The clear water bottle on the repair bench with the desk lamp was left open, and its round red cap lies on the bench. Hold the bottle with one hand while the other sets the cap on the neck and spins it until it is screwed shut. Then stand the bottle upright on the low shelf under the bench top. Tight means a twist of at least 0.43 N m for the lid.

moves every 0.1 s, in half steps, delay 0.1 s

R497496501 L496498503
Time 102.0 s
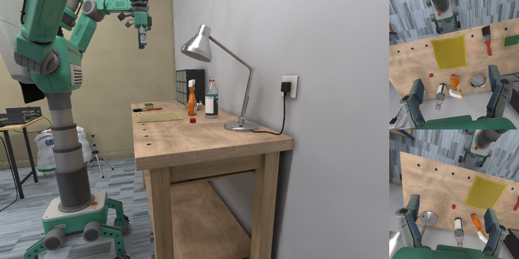C515 R443471501500600500469500595116e401419427 L428460579500600500469500595116e347403608

B501496499
B505485496
R498498499 B510471493
L504498487 B515458490
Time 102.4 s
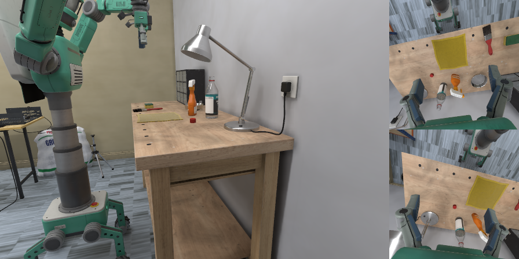C515 R444470499500600499470501595116e402419424 L429460577500600499470501595116e349403605

B518449488
B520444486
B519444486
B518450487
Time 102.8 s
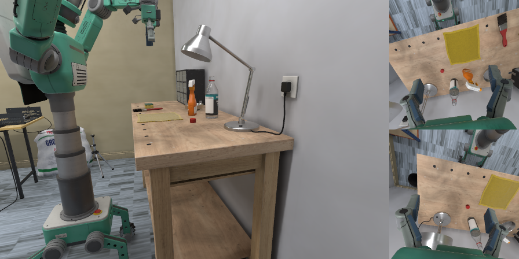C515 R461472468500600500474500597116e414420396 L449461547500600500474500597116e370404579

B515459490
B511471492
B506485495
hold
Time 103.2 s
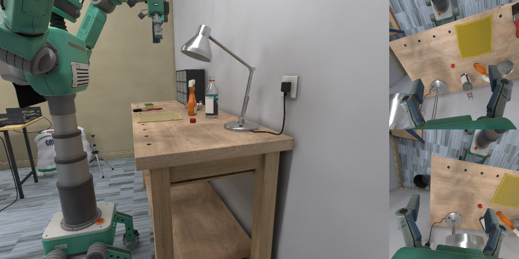C515 R468472452500600501477499597116e420418385 L459460531499600501477499597116e379403570

hold
hold
hold
hold
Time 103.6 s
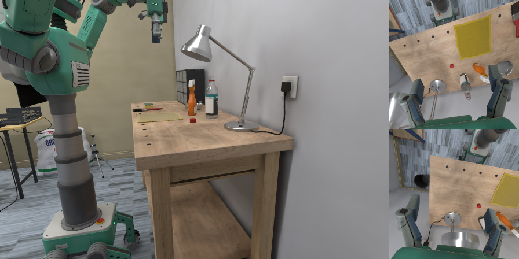C515 R466471458500600499477501597116e420418386 L457460537500600499477501597116e379403571

hold
hold
hold
hold
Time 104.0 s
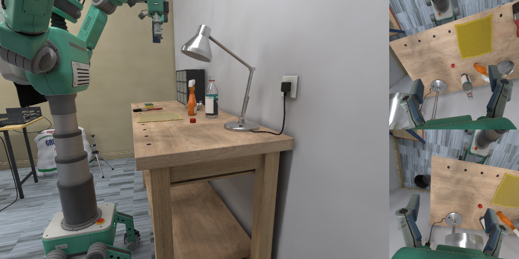C515 R468471453500600500477500597116e420419384 L458460532500600500477500597116e380404568

hold
R495496515504496497500 L500500509500496500500 B500500500
R494498522508490493500 L502502510500494500497
R493500528514482489500 L506506510500490500500
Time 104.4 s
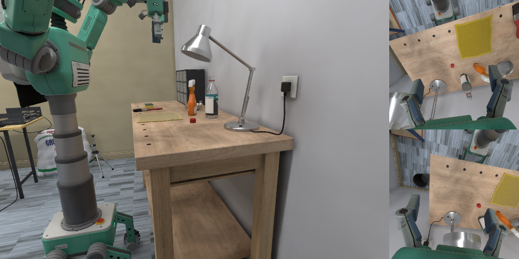C515 R467471457502600503473498596116e420419384 L458461534500600500474500597116e380404568

R491500533518476486500 L510506511500488500494
R491500542520474485500 L515508516500484500500
R489500546523474484500 L516512521500482500491
R490500548524472483500 L519514525500480500500
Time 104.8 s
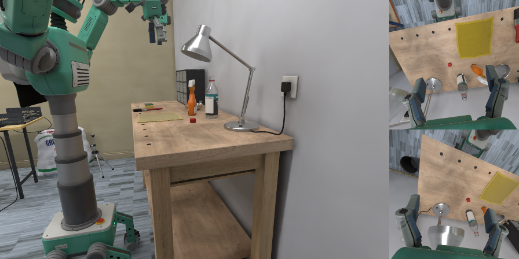C515 R466472465511598519455488589116e420421380 L462463537499600500464500593106e382405568

R488498548523472484500e513524482 L519512525501480498497
R488498548523474484500e516526485 L519512525501478498500
R489500546523474484500 L519514525498478499496
R489500546521472484500 L519514525498480499500
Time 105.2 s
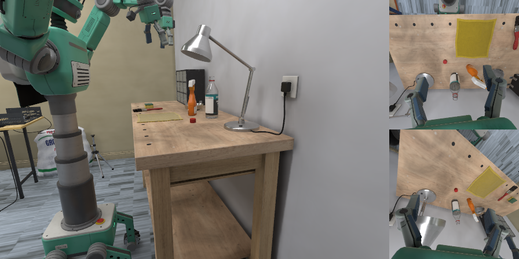C515 R464473474516591537437481575116e422426377 L467467542500600500449500586099e386407568

R490498548521472484500 L519512525500480500497
R488498548523474484500 L519512525500478500500
R488500548524474483500 L520514523501478498497
R489500546524472483500 L520514523501478498500
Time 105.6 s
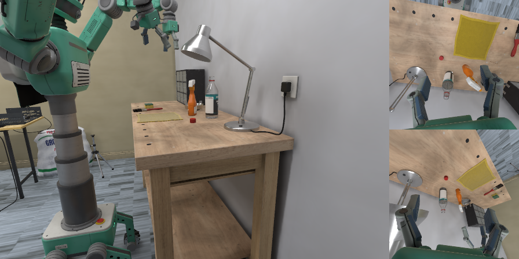C515 R462473485518582555421479557116e425430375 L472470547500600500436500577093e389410568

R487498545523472484500 L517514524500478500496
R489498546523474484500e529536499 L519512525500480500500
R488498548521474484500e532538502 L519512525501480498497
R488500548521472484500e531538504 L519514525501478498500
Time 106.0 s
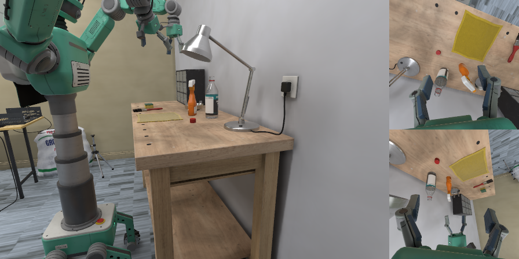C515 R461473494514569571409482536116e430436375 L477473552500600500425500566086e393412568

R486500547523472484500 L519512525500478500497
R490502548524474483500 L519512525500478500500
R495508553524476483500 L519514525500480500496
R507524563525482481500 L517514524500480500500
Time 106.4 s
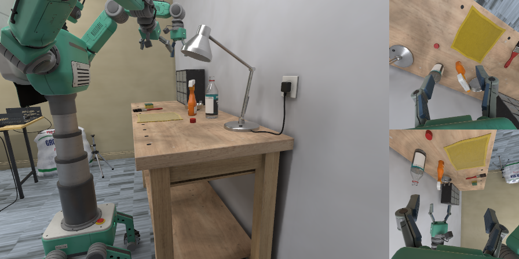C515 R459475505506555583402490515116e436444377 L482477557499600500415499553079e397417568

R520538569523490480500 L518512522498480499497
R522538555515500487500 L514508518499484497500
R518528533508506493500 L507506514501490498500
R514522522504508495500e506484525 L500502509501492498500
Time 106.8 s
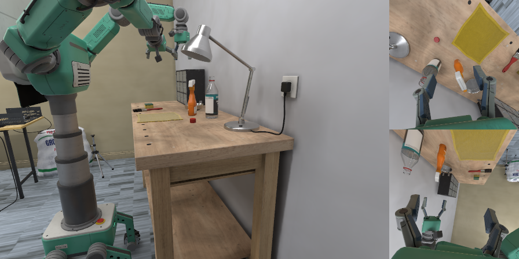C515 R464482515508545589401497511116e442446384 L486479560500600500410500543076e400419569

R513522519504508495500e502476532 L501500507500492500500
R511524528505508498500e487434560 L505502509500492500500
R514526527504508497500e458380602 L506506510500492500497
R525534527502514496500 L507506514500490500500
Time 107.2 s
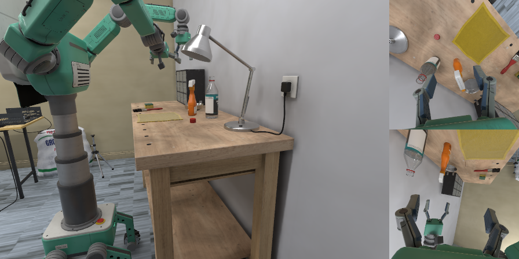C515 R467488520513541590401499515116e441437393 L487480561500600500407500538076e401421569

R537540529502522496500 L507506517500488500500
R546552533504528497500 L511508519500486500494
R556564536504532497500 L517512519500482500500
R563572539502536496500 L519514520501482498497
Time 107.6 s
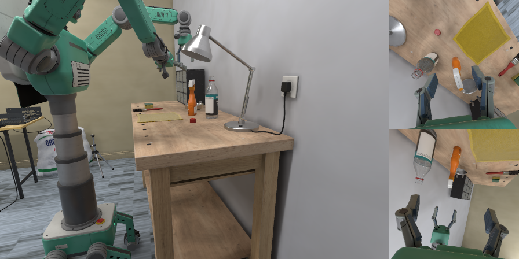C515 R478500527532538587406501534116e431417429 L490483566499600500404499526070e405425569

R562578543501540498500 L517512519501482498500
R561580545503540499500 L513508519500482500500
R561580545503540499500 L512506517500484500500
R560578542503538499500e519582594 L511508514500486500496
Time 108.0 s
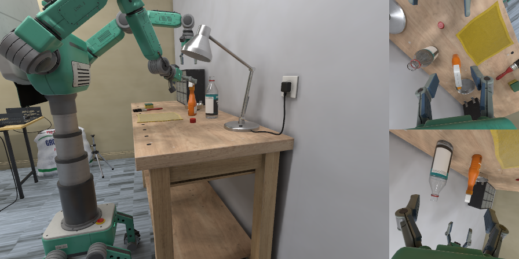C515 R492516537555537575419501559116e431426459 L495486570499600500401499514067e409430570

R553572538503536499500e538588556 L508506511501488498500
R547568531504532500500e541590535 L507504508501490498500
R538556523502526501500e534580527 L505500504500492500500
R526544519502520501500e524566520 L502502501500494500500
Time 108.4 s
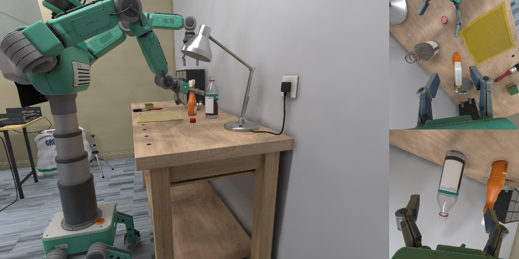C515 R503529543570534563433501574116e436439467 L497487572500600500400500506063e411432570

R518526513502514501500e519548511 L500500500
R508518506502510501500e513534504 L498500499500498500500
R502506501e508520502
Re504512500
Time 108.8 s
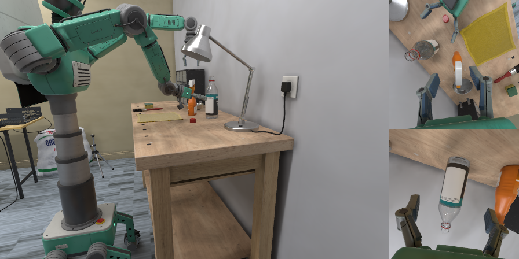C515 R507535546576534556440500580116e439449470 L498488573500600500400500504063e412434571

hold
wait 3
R499496497 L495496497
R498494495 L492494494
hold
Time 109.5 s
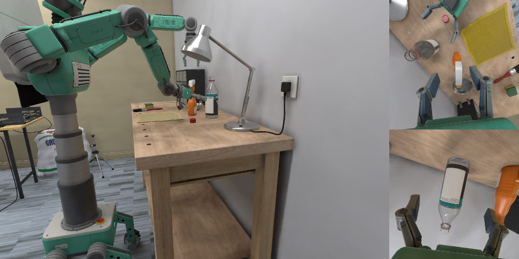C515 R507535546576534556440500580116e439449469 L498488573500600500400500504063e411434571

hold
hold
R512500508e514522493 L496498498
R526500519e526540488
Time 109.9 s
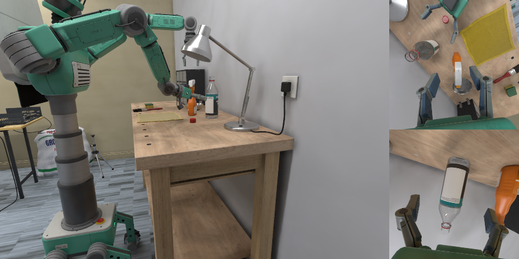C515 R507535546576534556440500580116e440450469 L497487572500600500400500504063e411434571

R544504528e530556488
R554506535e523564498
R555504538e518570504
R551504538e509570513
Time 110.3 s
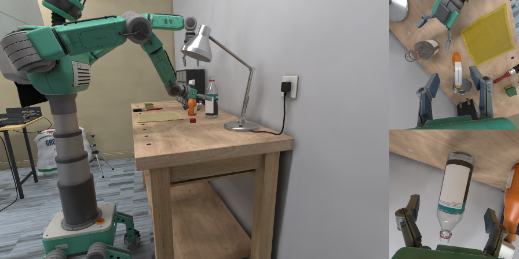C515 R516536552576534556441500580116e444459468 L497487572500600500400500504063e411434571

R543502530500500500500e503562517
R532500522
R519498516
R511496510
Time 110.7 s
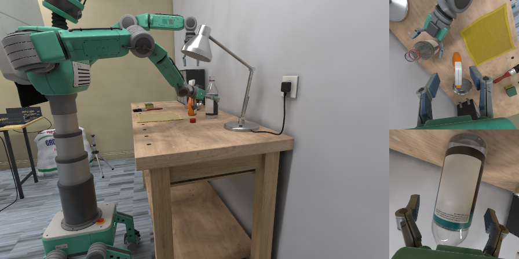C515 R526538560576534556441500580116e445471472 L497487572500600500400500504063e411434571

hold
R499496497
R497496496500500500460
R499496497500500500460
R499496497500500500460
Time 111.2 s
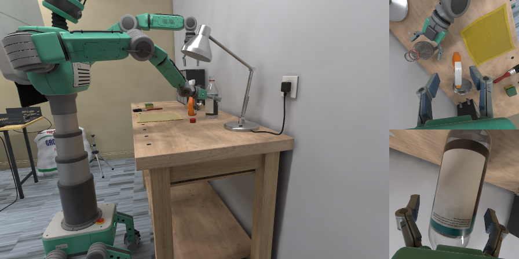C515 R528538561576534556441500580116e445472472 L497487572500600500400500504063e411434571

hold
hold
R497496496500500500464
hold
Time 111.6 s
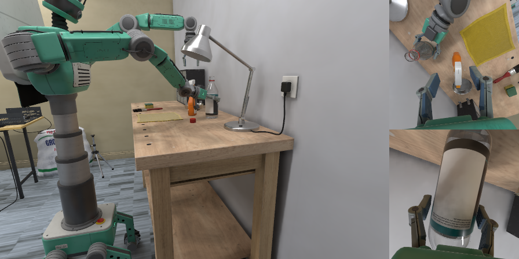C515 R528538561576535556441500580076e445472473 L497487572500600500400500504063e411434571

hold
hold
hold
hold
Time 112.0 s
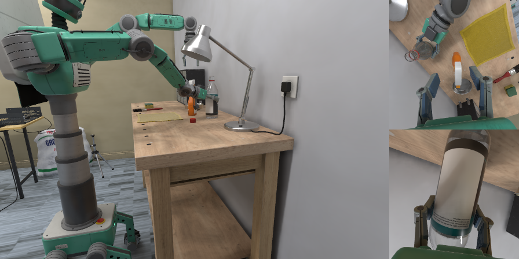C515 R528538561576535556441500580067e444472473 L497487572500600500400500504063e411434571

hold
R496478494502500501495e504496491
R489458490
R473436483503498499500
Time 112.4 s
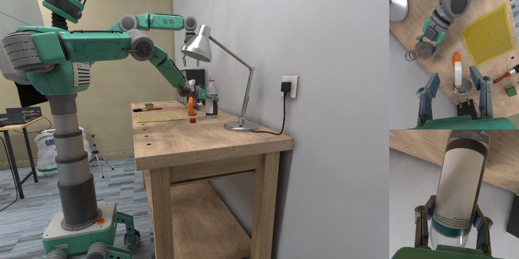C515 R527536561575535556441500580066e445469471 L497488573500600500400500504063e411434571

R447434472501496498500
R422454463501496498500
R407480458500494500500 L495498493501498498500
R400496459500494500500e506462461 L496512485501494498500
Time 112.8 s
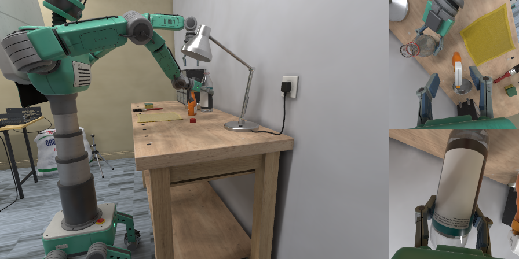C515 R515527555574535558438500579065e445452463 L497487572500600500400500504063e411433570

R403498458501494498500e504470464 L496528476500488500500
R401500457501494498500e501474470 L496548462500480500500
R401498457500494500500e499474475 L497564452500472500500
R401498457502494501500e499478479 L496574443500468500500
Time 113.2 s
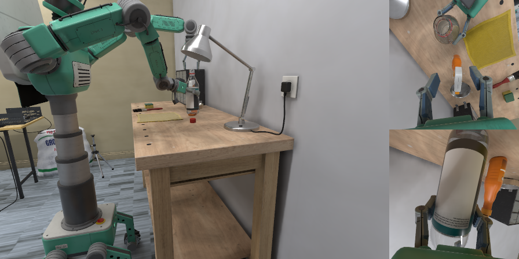C515 R497528547572534561435500576065e445446457 L497494568500600500400500495063e411434568

R401498457503492499500 L497578441501466498500
R399500456500492500500 L498580439501466498500
R398500458500494500500 L498580439500466500500
R400500459501494498500 L497580441500466500500e525550472
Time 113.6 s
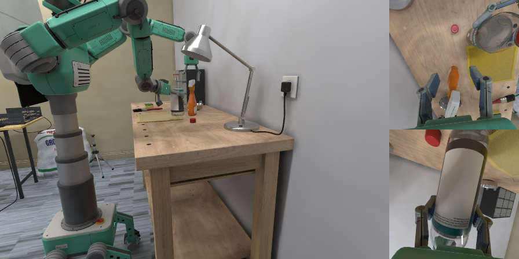C515 R473529537568535565431500573065e443440453 L498513554500600500406500467063e415439558

R401500461501494498500 L499580442501466498500e525552485
R411506464500494500500 L498580444501468498500e526556492
R423514470 L497576445499468497500e524556483
R441524479502496501500 L497568450498470499500e521558475
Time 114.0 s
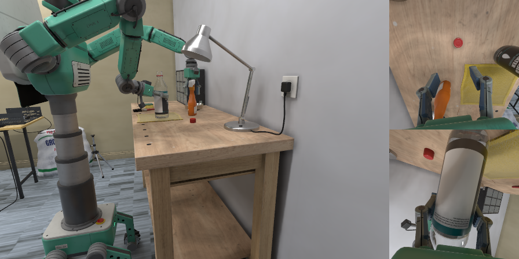C515 R454530528565535567428500570065e442440455 L498532542500600500417500445063e419449554

R460530487 L499560455500474500500
R479526492 L498550463501478498500
R490516497 L498538472499484497500
R494506499 L495522482498490499500
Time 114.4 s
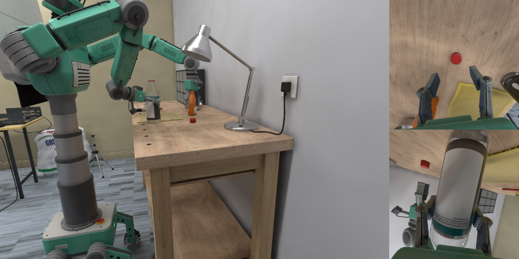C515 R447536526564534568427499569065e444445458 L498543534500600500427500431063e421456550

L496512489500494500500
hold
L496500498
hold
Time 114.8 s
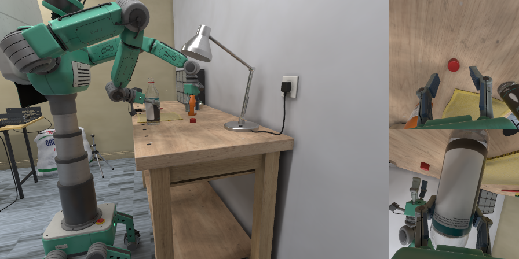C515 R447537526564534568427499569065e444446459 L498548531500600500431500428063e421459548

hold
hold
hold
R496494503 L496494503
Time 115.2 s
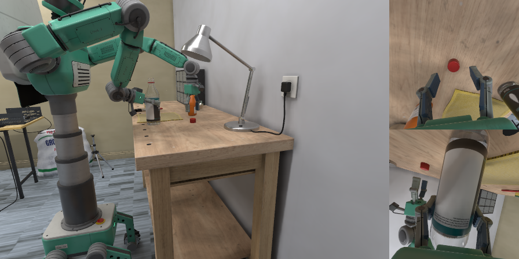C515 R447537526564534568427499569065e444446459 L498548531500600500431500428063e421459548

L496494505
hold
hold
hold
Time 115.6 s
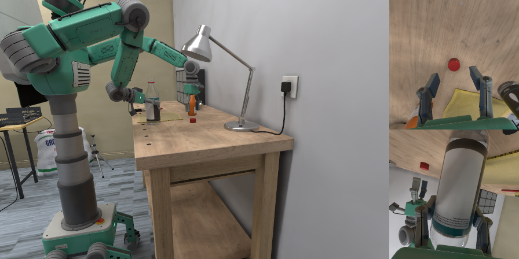C515 R447537526564534568427499569065e444446459 L498547531500600500431500428063e421459548

L495512502500498500500
L495528502
L495542502
L496546503
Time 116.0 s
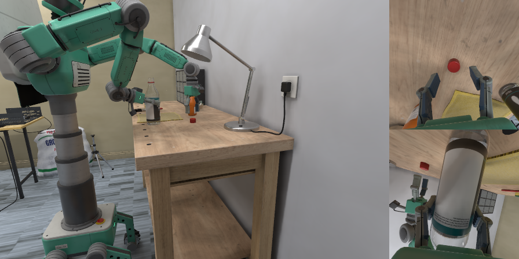C515 R447537526564534568427499569065e444446459 L498552531500600500432500427063e422462548

L496544503
R496494500 L496534503
L496522500
L496512500
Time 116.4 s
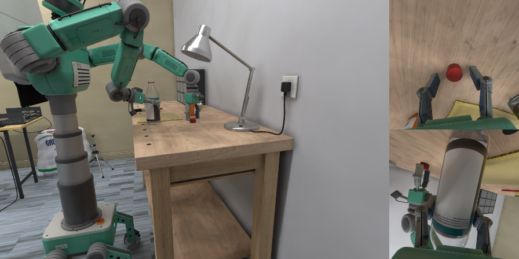C515 R447537526564534568427499569065e444446459 L498561532500600500432500427063e423468548

L496504500
hold
hold
L497496501500500500460
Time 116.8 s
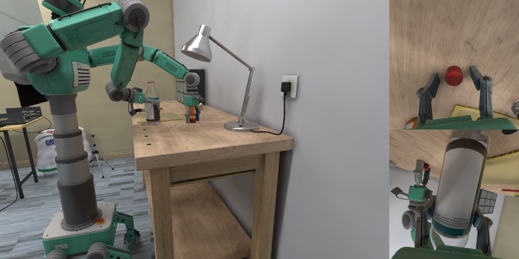C515 R446537526564534568427499569065e444446459 L498563532500600500432500427063e423469548

L497496501500500500460
L496496500498500499460
L495496502498500499460
L495496502501500498460
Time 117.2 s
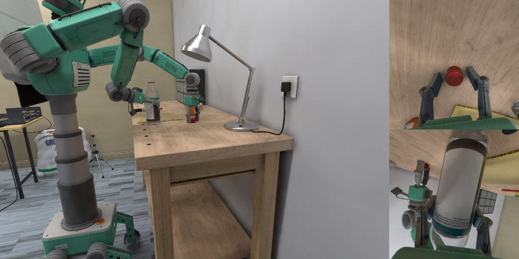C515 R447537526564534568427499569065e444446459 L498563532500600499432500427034e423469548

L496496500
L496496498500500500500
hold
hold
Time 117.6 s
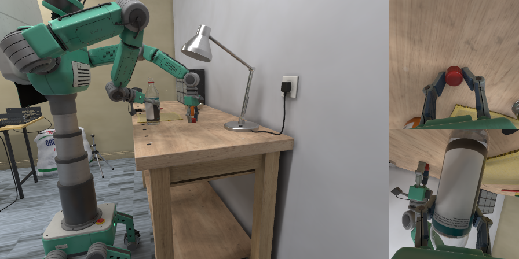C515 R446537526564534568427499569065e444446459 L498563532500600500432500427034e423469548

hold
hold
hold
L493476501
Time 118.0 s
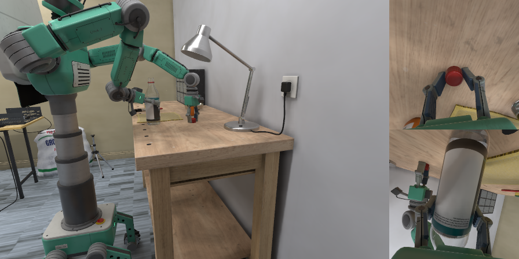C515 R446537526564534568427499569065e444446459 L498563532500600500432500427034e423469548

L488452501
L482426500e490446506
L472412498e487434518
L466400497e479422516
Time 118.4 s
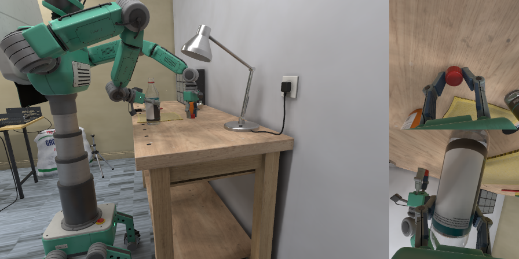C515 R447537526564534568427499569065e444446459 L496552532501600500432500427034e420455549

L458398495e473420509
L452400495501500503500
L446404492
L446404492e458428513
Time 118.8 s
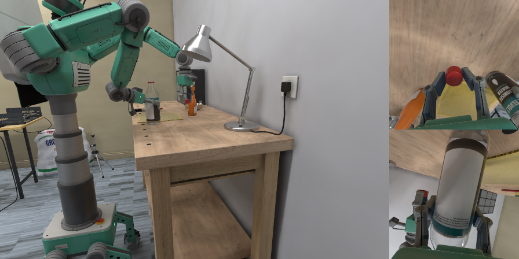C515 R446537526564534568427499569065e444446459 L487531530500600500431500427034e411436550

L445402494e457432524
L445404494e453436520
L444404493e448442511
L440406491
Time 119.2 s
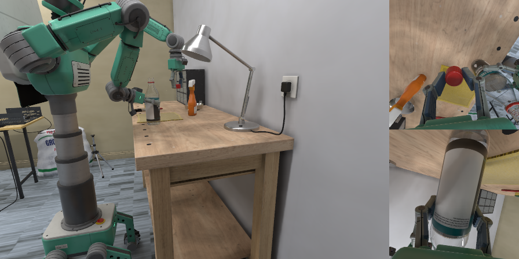C515 R446537526564534568427499569065e444446459 L476511529500600500431500427034e400420553

L435412493
L425424491
L417440489
L415472488e444460506
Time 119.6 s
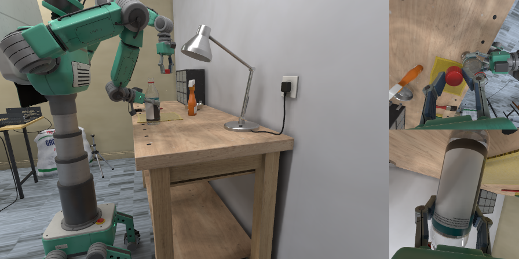C515 R446537526564534568427499569065e444446459 L461494527500600500431500427034e384407553

L420502491
L439524493
L461532494
R498496499 L479528497
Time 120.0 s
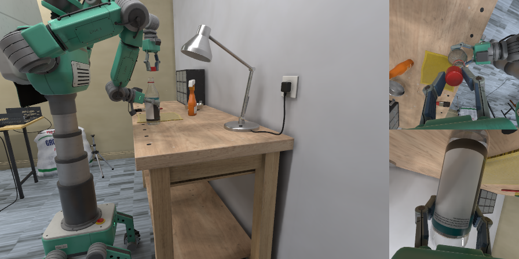C515 R446537526564534568427499569065e444446459 L447496525500600500431500427034e376402553

L490518497
L496508498
hold
hold
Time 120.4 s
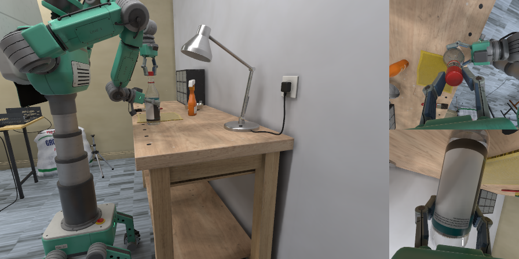C515 R446537526564534568427499569065e444446459 L445500525500600500432500427034e377403552

hold
hold
hold
hold
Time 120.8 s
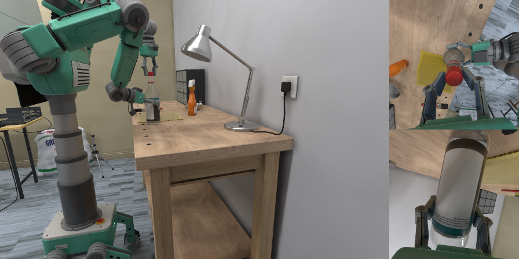C515 R446537526564534568427499569065e444446459 L445500525500600500432500427034e377403552

hold
L498498499
hold
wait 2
L496498498
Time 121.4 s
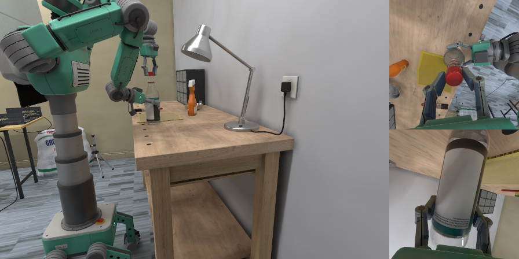C515 R446537526564534568427499569065e444446459 L446500525500600500432500427034e377403552

L496502498
L498504499
L497506501
L497506501
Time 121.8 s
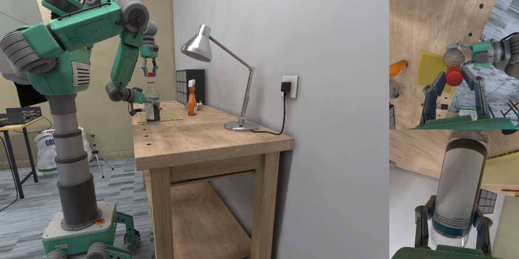C515 R446537526564534568427499569065e444446459 L446501524499600500432500427034e378403552

L498506499
L498506499
L496506498
L496508500
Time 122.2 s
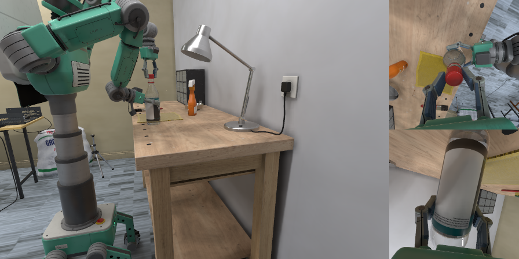C515 R446537526564534568427499569065e444446459 L446503524500600500431500427034e378404551

L496508500
L497506501
L498506499
L498506499
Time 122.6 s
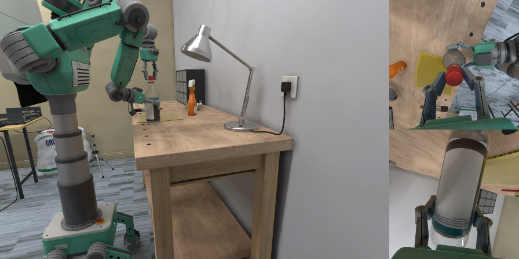C515 R446537526564534568427499569065e444446459 L446505524500600500432500427034e379404551

hold
hold
L496498500501506498500
L496498500501528498500
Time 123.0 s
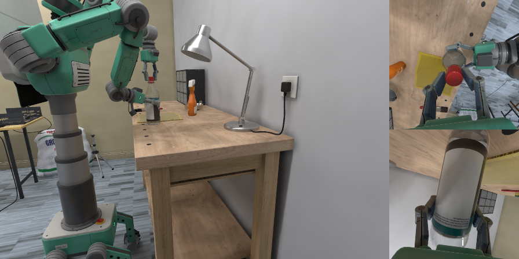C515 R446537526564534568427499569065e444447459 L446506524500600500430500428034e380404551

L496498500500554500500
L497498501500576500500
L497498501500590500500
L497498501500594500500
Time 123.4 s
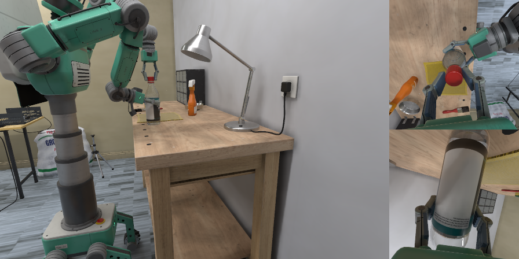C515 R446537526565534568427500569065e444447460 L446506524500600501404500472034e383405559

R496494498500500500500 L498498499500594500500
L498498499498592499500
L498500499498592499500
L497498501500594500500
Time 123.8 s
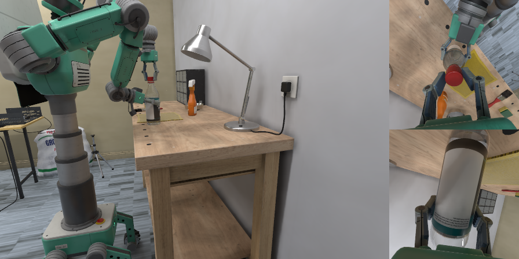C515 R447537526565534568428500569065e444447460 L446506524500600500405500532034e386407567

R497494501 L496498498500596500500
L496498498498594499500
L496500498498594499500
L496500498500594500500
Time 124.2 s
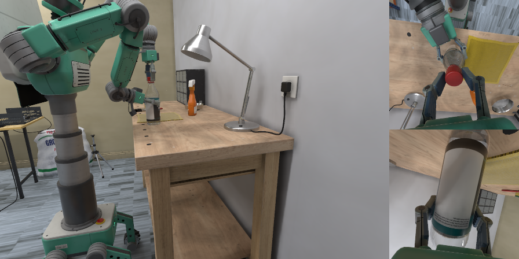C515 R446537526565534568428500569065e444447460 L446506525500600500449500586034e391412576

L496500498500594500500
L496498498499594502500
L496498498499594502500
L496500498500594500500
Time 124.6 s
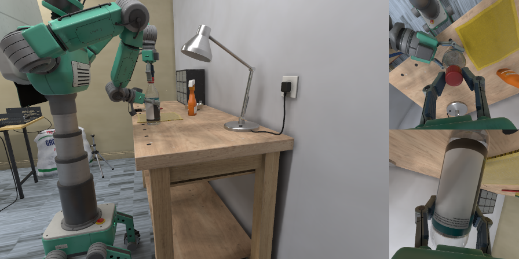C515 R446537526565534568427500569065e444447460 L446506525500600501525499597034e396418585

L496500498498594499500
L496498498499594502500
L496498498499594502500
L496500498500594500500
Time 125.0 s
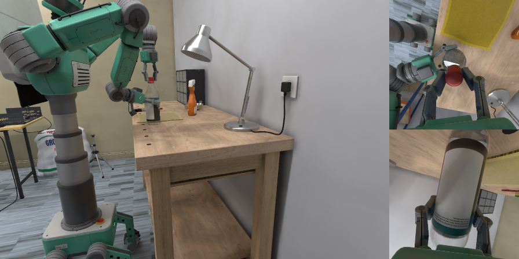C515 R446537526565534568428500569065e444447460 L446506525500600500582500558034e400424590

L496500498500594500500
L496500498499594502500
L498498499499594502500
L498498499500594500500
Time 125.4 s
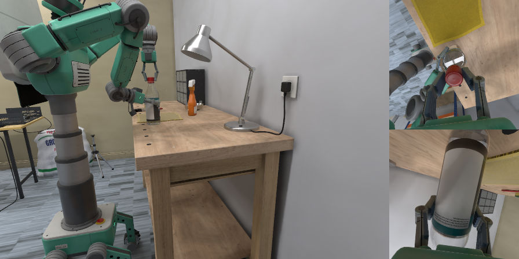C515 R446537526565534568428500569065e444447460 L446506525500600500600500491034e403430594

L496498498500594500500
L496500498500592500500
L496500498500590500500
L496500498500586500500
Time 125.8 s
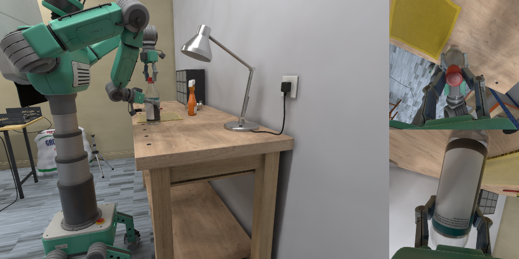C515 R447537526566534567429500570065e444447460 L446507525500600500573500432035e405435597

R496494498 L497498496500578500500
L497498496500554500500
L496500498500532500500
L496500498500522500500
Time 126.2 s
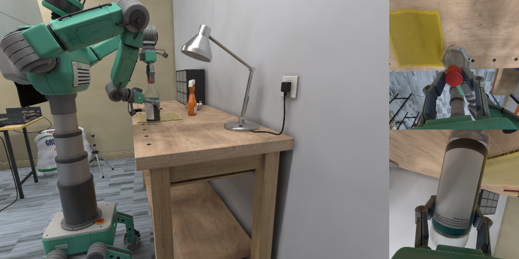C515 R447537526566534567429500571065e444447460 L446507525500600500542500409034e406437598

L496500498500518500500
L497498496500518500500
L497500496500520500500
L497500496501516498500
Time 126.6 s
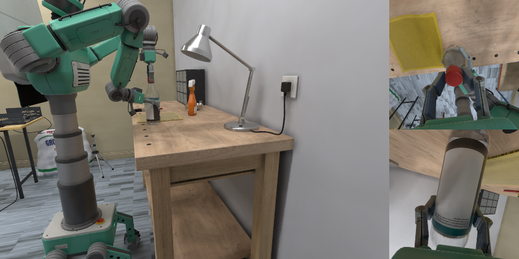C515 R447537526566534567429500570065e444447460 L446507525500600500532500405034e406438598

L496500498501512498500
L496498498500512500500
L498500499
L498500499500510500500
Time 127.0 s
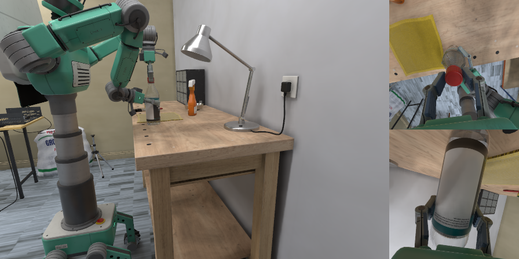C515 R447537526566534567429500570065e444447460 L445507525500600500527500404034e407438599

L499500497500510500500
L497500496502508501500
hold
hold
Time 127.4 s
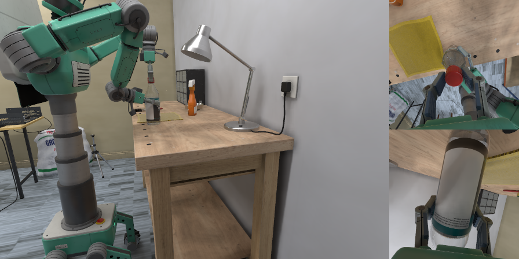C515 R447537526566534567429499570065e444447460 L446507524500600500524500403034e407439598

L496500498500504500500
L498500499500506500500
L498500499500522500500
L496500498500544500500
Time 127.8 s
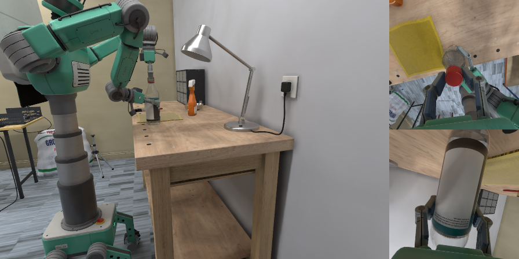C515 R447537526566534567429499570065e444447460 L446507525500600500519500402035e407439599

L496500498500546500500
L496498498500536500500
L496498498500522500500
hold
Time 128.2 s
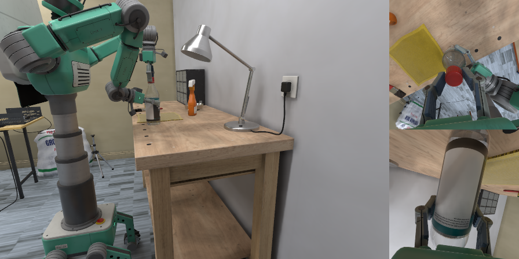C515 R447537526566534567429500571066e444447460 L446507525500600500495500400034e407440599

hold
hold
hold
L499498497501506498528
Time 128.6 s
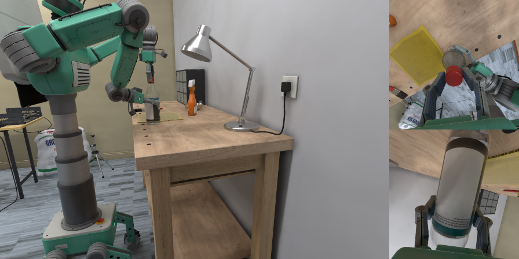C515 R446537526566534567429500571065e444447460 L445507525500600500495500400034e407440599

Le506512501
hold
hold
L496496498500502500500
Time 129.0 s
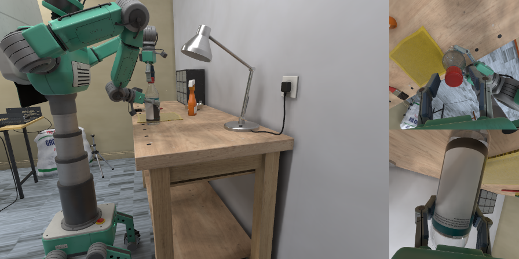C515 R446537526564534568427499569066e444446459 L446507525500600500493500400062e408441599

hold
L496490498500492500500
L499472497500472500500
L499450497500448500500
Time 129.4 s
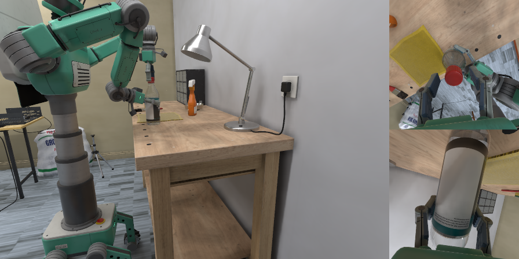C515 R447537526564534568427500569065e444446459 L446505525500600500502500400062e407440599

L497434496500424500500e477456487
R496488498 L497428496500406500500e474452485
R496474498 L499434497500398500500e474452481
R497464496 L502448496500398500500e475456479
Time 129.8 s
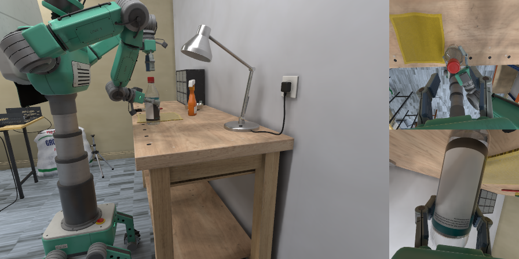C515 R446535526564534568427500569065e443445459 L446491525500600500562500421062e401429596

R497466496 L500464496500398500500e475462477
R499476497 L500478496500398500500e477466478
R498486499 L499488497501398498500e480468477
L498494499501398498500
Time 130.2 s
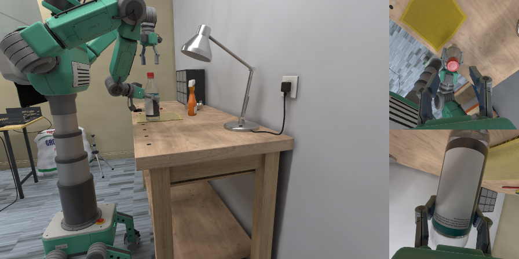C515 R446531526564534568427499569065e442441457 L446486524500600500599499486062e395420591

L496498498500400500500
L496498498498408499500
L497496496500426500500
L498496499500450500500e493490486
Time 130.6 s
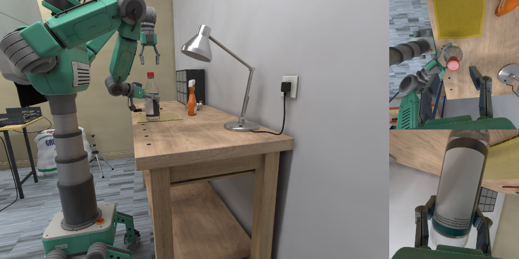C515 R446531526565534568427500569065e442441457 L446486524501600500587500550062e390413586

L498498499500476500500
hold
hold
L496496498
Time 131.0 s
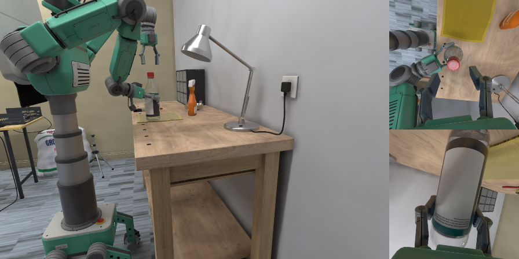C515 R446531526565534568427500569065e442441457 L446486524501600500581500559062e389413585

hold
hold
R497494496
hold
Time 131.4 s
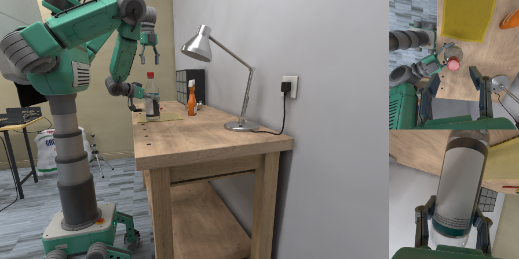C515 R446531526564534568427499569065e442441457 L446486524501600500581500559062e389413585

hold
hold
B498500500
B489499500
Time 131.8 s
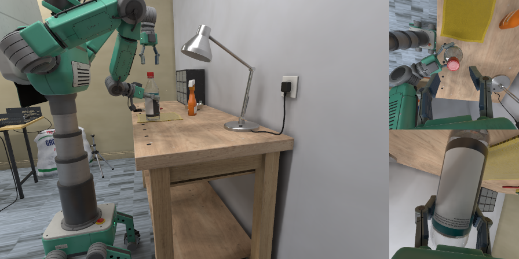C515 R446531526564534568427499569065e442441456 L446486524501600500581500559062e389413585

B476499500
B462498500
B450497499
B443497499
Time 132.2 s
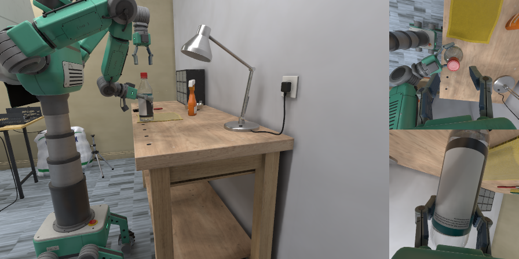C515 R432531522564534568427500569065e428440452 L432486520500600500581500559062e375413581

B439497500
B440497500
B444497500
B453498499
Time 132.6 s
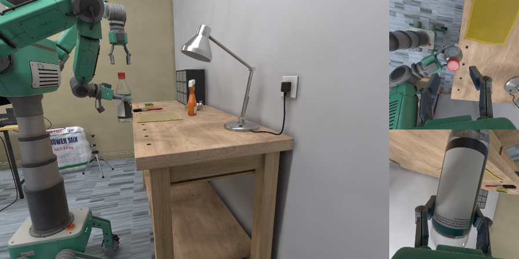C515 R407531514565534568428500569065e403441445 L407486512501600500581500559062e351413573

B464498499
B477499500
B491499500
hold
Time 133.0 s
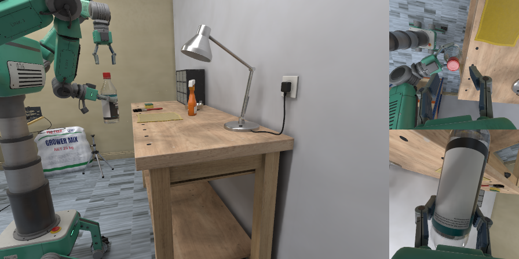C515 R396531511565534568428500569065e393441442 L396486509501600500581499559062e340413570

hold
hold
hold
hold
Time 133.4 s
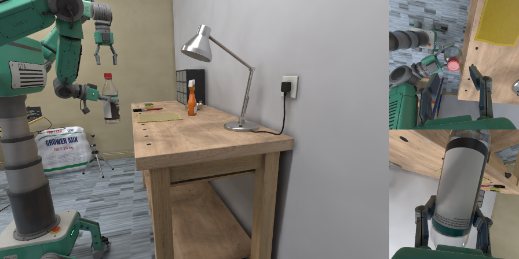C515 R398531511565534568428499569065e393441442 L397486509501600500581500559062e341413570

hold
hold
hold
R496500498 L496502498
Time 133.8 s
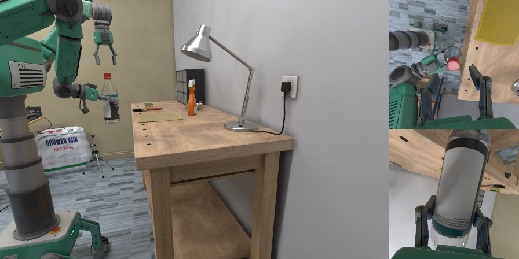C515 R398531511565534568428499569065e393441442 L398486509501600500581500559062e341413570

R496506498e502512496 L496510498e504516500
R496516498e500520496 L496518498e504528500
R497524496e500528496 L496526498e503536499
R496530498e500534496 L498532499e503540499
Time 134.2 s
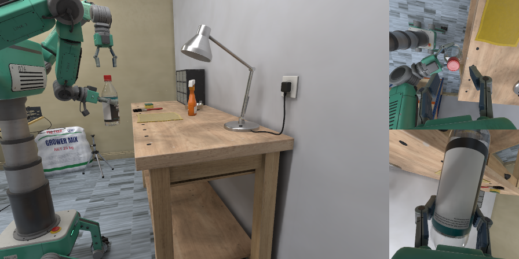C515 R397535511565534568428499569065e393443442 L397490509501600500581500559062e341415570

R496538498e502542496 L496540498e505546498
R498544499e503548499 L496546498e507548499
R498548499e504552502 L498550499e507548499
R496546498e504548502 L498548499e507548499
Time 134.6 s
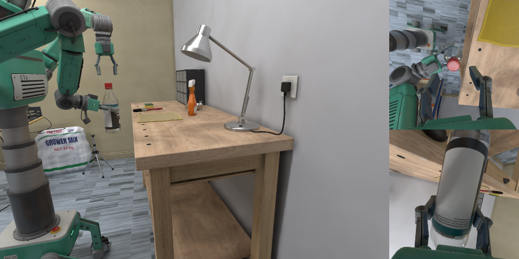C515 R397546511565534568428500569065e393455442 L397501509501600500581500559062e341427570

R497540496e501542498 L496542498e504546500
R497534496e500540496 L496536498e504544500
R496536498e502540496 L496538498e504544500
R496536498e502540496 L498536499e504544500
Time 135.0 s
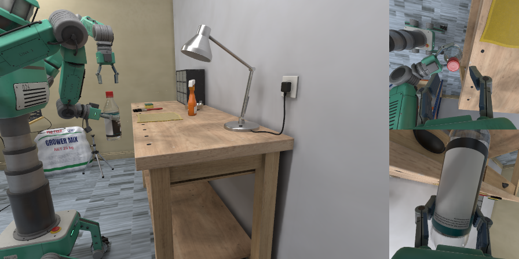C515 R397555511565534568428500569065e393465443 L397510509501600500581500559062e341436570

R498534499e500538496 L498536499e504544500
R498534499e500538496 L497536496e504544500
R496534498e500540496 L497538496e504546500
R496538498e501542498 L498540499e504546500
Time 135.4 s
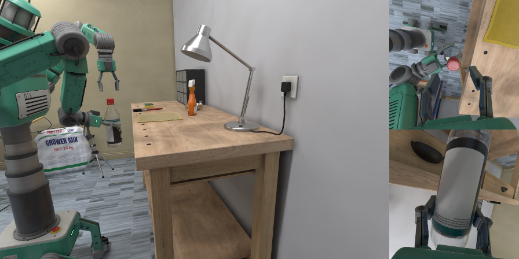C515 R397564511565534568428500569065e393474442 L397519509501600500581500559062e341445570

R498536499e501540498 L498538499e504544500
R498534499e502538496 L496536498e504542500
R497532496e500536496 L496536498e504542500
R497534496e500538496 L498536499e503542499
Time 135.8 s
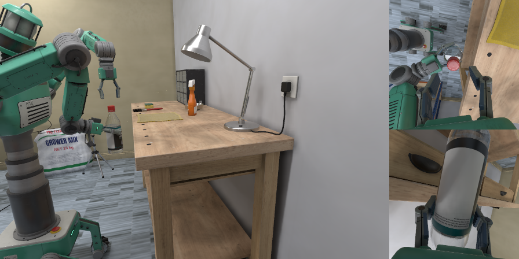C515 R397573511565534568428499569065e393482442 L397528509501600500581500559062e341453570

R498536499e501540498 L498538499e504544500
R498536499e501540498 L498536499e504544500
R496536498e501540498 L496538498e504544500
R496534498e500538496 L496536498e503544499
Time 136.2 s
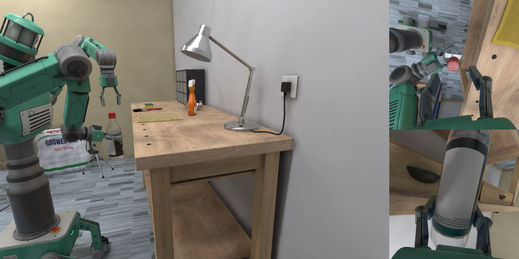C515 R397581511565534568428499569065e393489443 L397536509501600500581500559062e341460570

R498536499e502542496 L496540498e504546500
R498536499e502542496 L498540499e504546500
R498536499e500540496 L498538499e504544500
R496534498e499538497 L498536499e503544499
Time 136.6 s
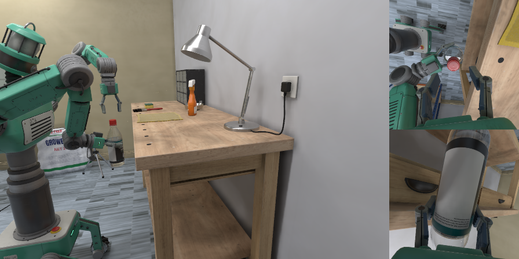C515 R397591511565534568428500569065e393500442 L397546509501600500581500559062e341471570

R497536496e501540498 L498538499e504544500
R497534496e501540498 L498536499e504544500
R498534499e502540496 L498536499e504544500
R498534499e500538496 L496536498e503542499
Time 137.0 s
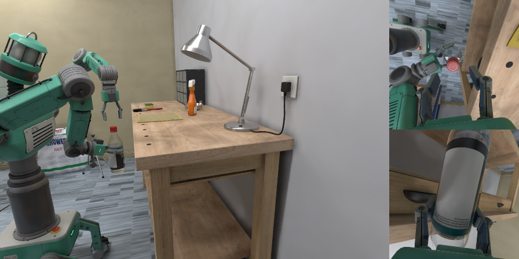C515 R397599511565534568428500569065e393509442 L397554509501600500581500559062e341480570

R498530499e498536495 L496532498e503544499
R498522499e497528492 L498524499e503540499
R498514499e498518495 L498516499e503528499
R498506499e501512498 L498508499e503516499
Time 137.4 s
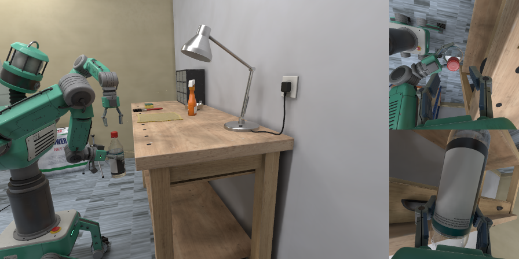C515 R397606511565534568428499569065e393515441 L397561509501600500581500559062e341487570

hold
hold
hold
R504514495500502500500
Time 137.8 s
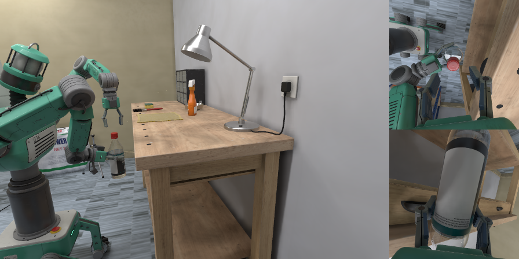C515 R397606511565534568428499569065e393516441 L397561509501600500581500559062e341488570

R514536493500504500500
R525562490500508500500
R533580487500510500500
R536592484500512500500
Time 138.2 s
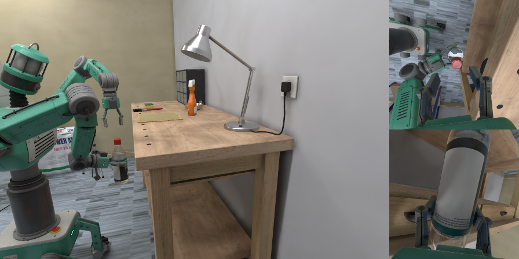C515 R403619510568534565431499573065e397527445 L397561509501600500581500559062e341488570

R539596483498512499500
R541596484498512499500
R543592485500512500500
R550590484499510502500e515584492
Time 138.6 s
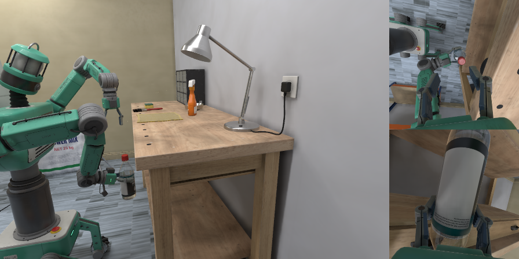C515 R412640507574533558438500578065e400547448 L397561509501600500581500559062e341488570

R556588485499508502500 Le504504500
R563584484499508502500 L497498496
R567582485497508501500
R575570487498506499500
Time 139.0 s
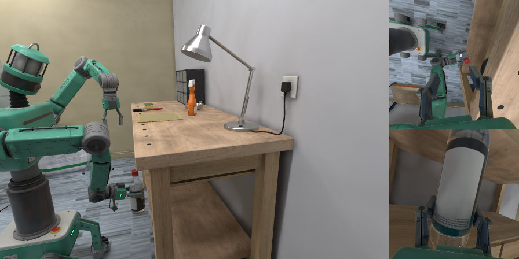C515 R426660504577534554443500582065e402564446 L397561509501600500581500559062e341488570

R579566489500504500500
R586560488
R589554490
R589548490
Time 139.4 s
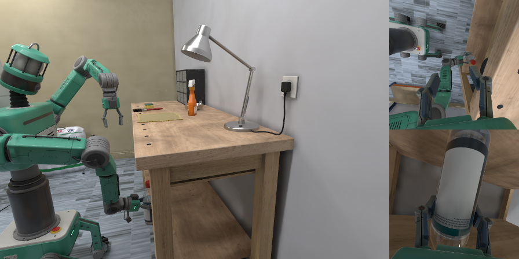C515 R444675502578534553444500583066e401577443 L397561509501600500581500559062e341488570

R587546490
R573542491
R559536493
R543530494
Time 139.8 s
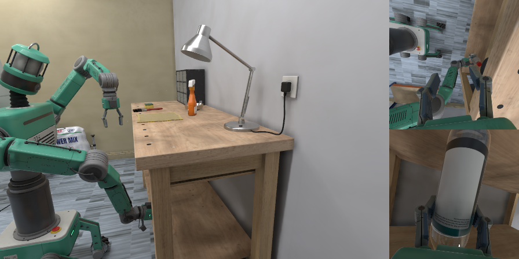C515 R460686501578534553444500583066e398590441 L397561509501600500581500559062e340488570

R532528498
R522528500500500500500
R515526501
R509520500
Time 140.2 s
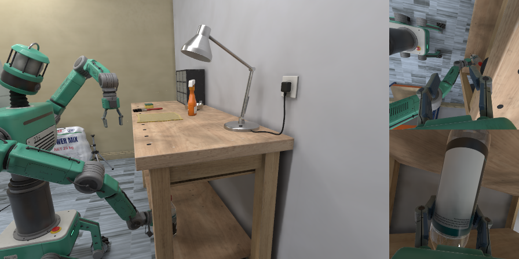C515 R465694500578534553444500583065e392602441 L397561509501600500581500559062e341488570

R504512500
R503502499
hold
hold
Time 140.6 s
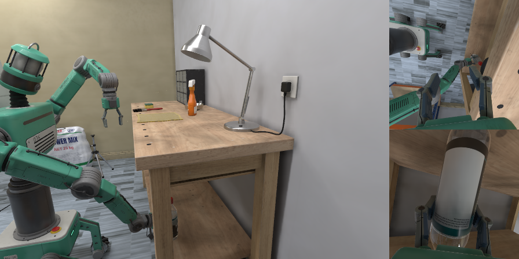C515 R466696500578534553444500583065e389606441 L397561509501600500581500559062e341488570

R498498499
R498502499
R498504499
R498494499
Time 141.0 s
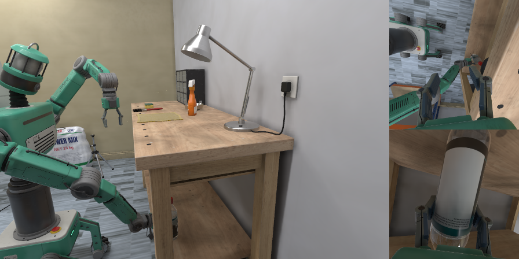C515 R466696501578534553444500583066e389607441 L397561509501600500581500559062e341488570

hold
hold
hold
hold
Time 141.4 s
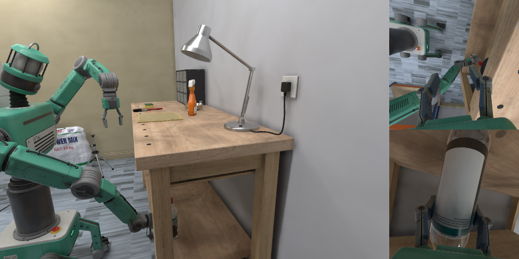C515 R466696500578534553444500583065e390606441 L397561509501600500581500559062e341488570

hold
R498494499
hold
hold
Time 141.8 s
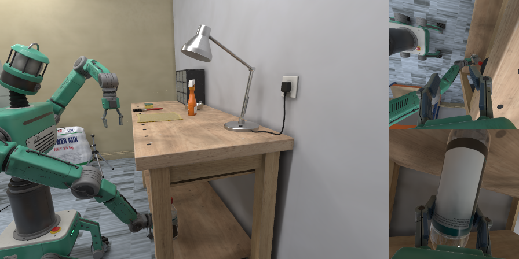C515 R466696500578534553444500583065e390606441 L397561509501600500581500559062e341488570

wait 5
R498496499500500500540
R498496499500500500540
R498496499500500500540
R498496499500500500540
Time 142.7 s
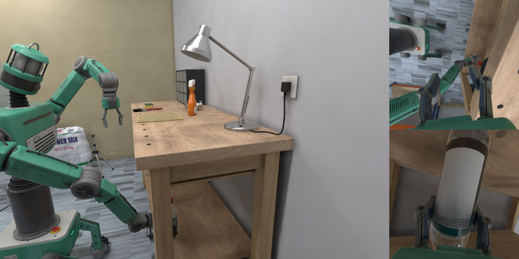C515 R466696500578534553444500583065e390606441 L397561509501600500581500559062e341488570

R498496499500500500540
R498496499500500500529
hold
hold
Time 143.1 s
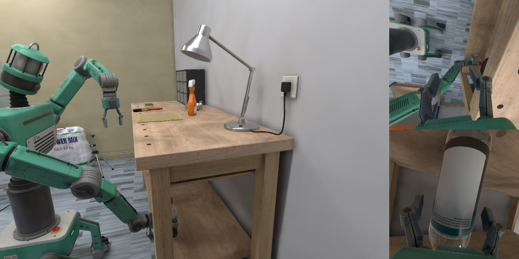C515 R466696500578534553444500583108e390606441 L397561509501600500581500559062e341488570

hold
R488494492
R476492484
R460488472
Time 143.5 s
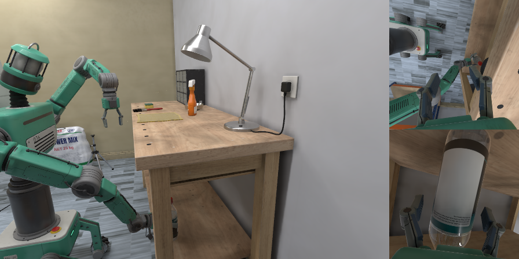C515 R464695499578534553444500583108e392603440 L397561509501600500581500559062e341488570

R445484462
R438482459
R441484461
R450486465
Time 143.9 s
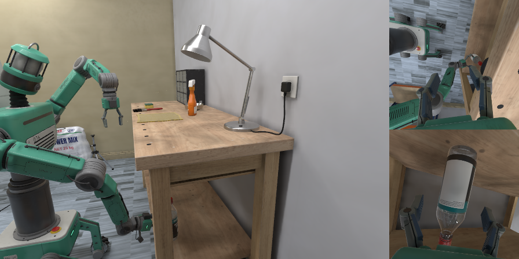C515 R452693491578534553444500583107e398594437 L397561509501600500581500559062e341488570

R460488472
R471490482
R481492489
R490496493
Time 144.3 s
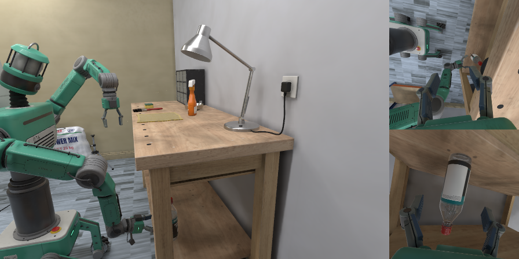C515 R445691486578534553444500583107e400590435 L397561509501600500581500559062e341488570

hold
hold
R498496499
hold
hold
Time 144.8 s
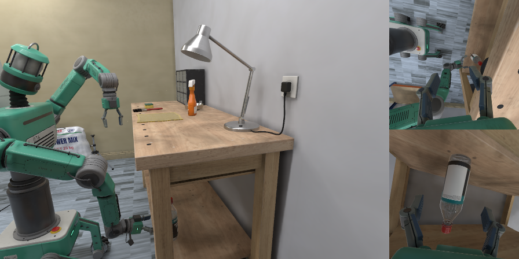C515 R444691486578534553444500583108e400590435 L397561509501600500581500559062e341488570

hold
hold
hold
hold
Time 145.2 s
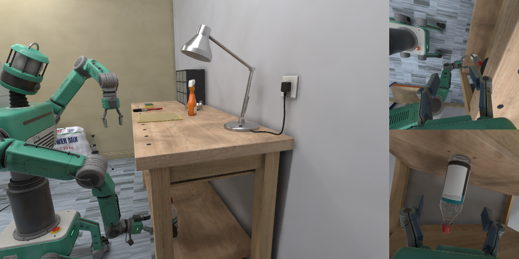C515 R445691486578534553444500583107e400590435 L397561509501600500581500559062e341488570

hold
hold
hold
hold
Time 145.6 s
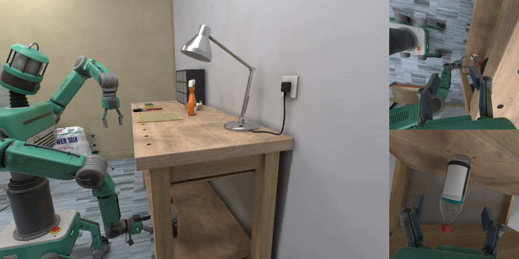C515 R445691486578534553444500583107e400590435 L397561509501600500581500559062e341488570

done
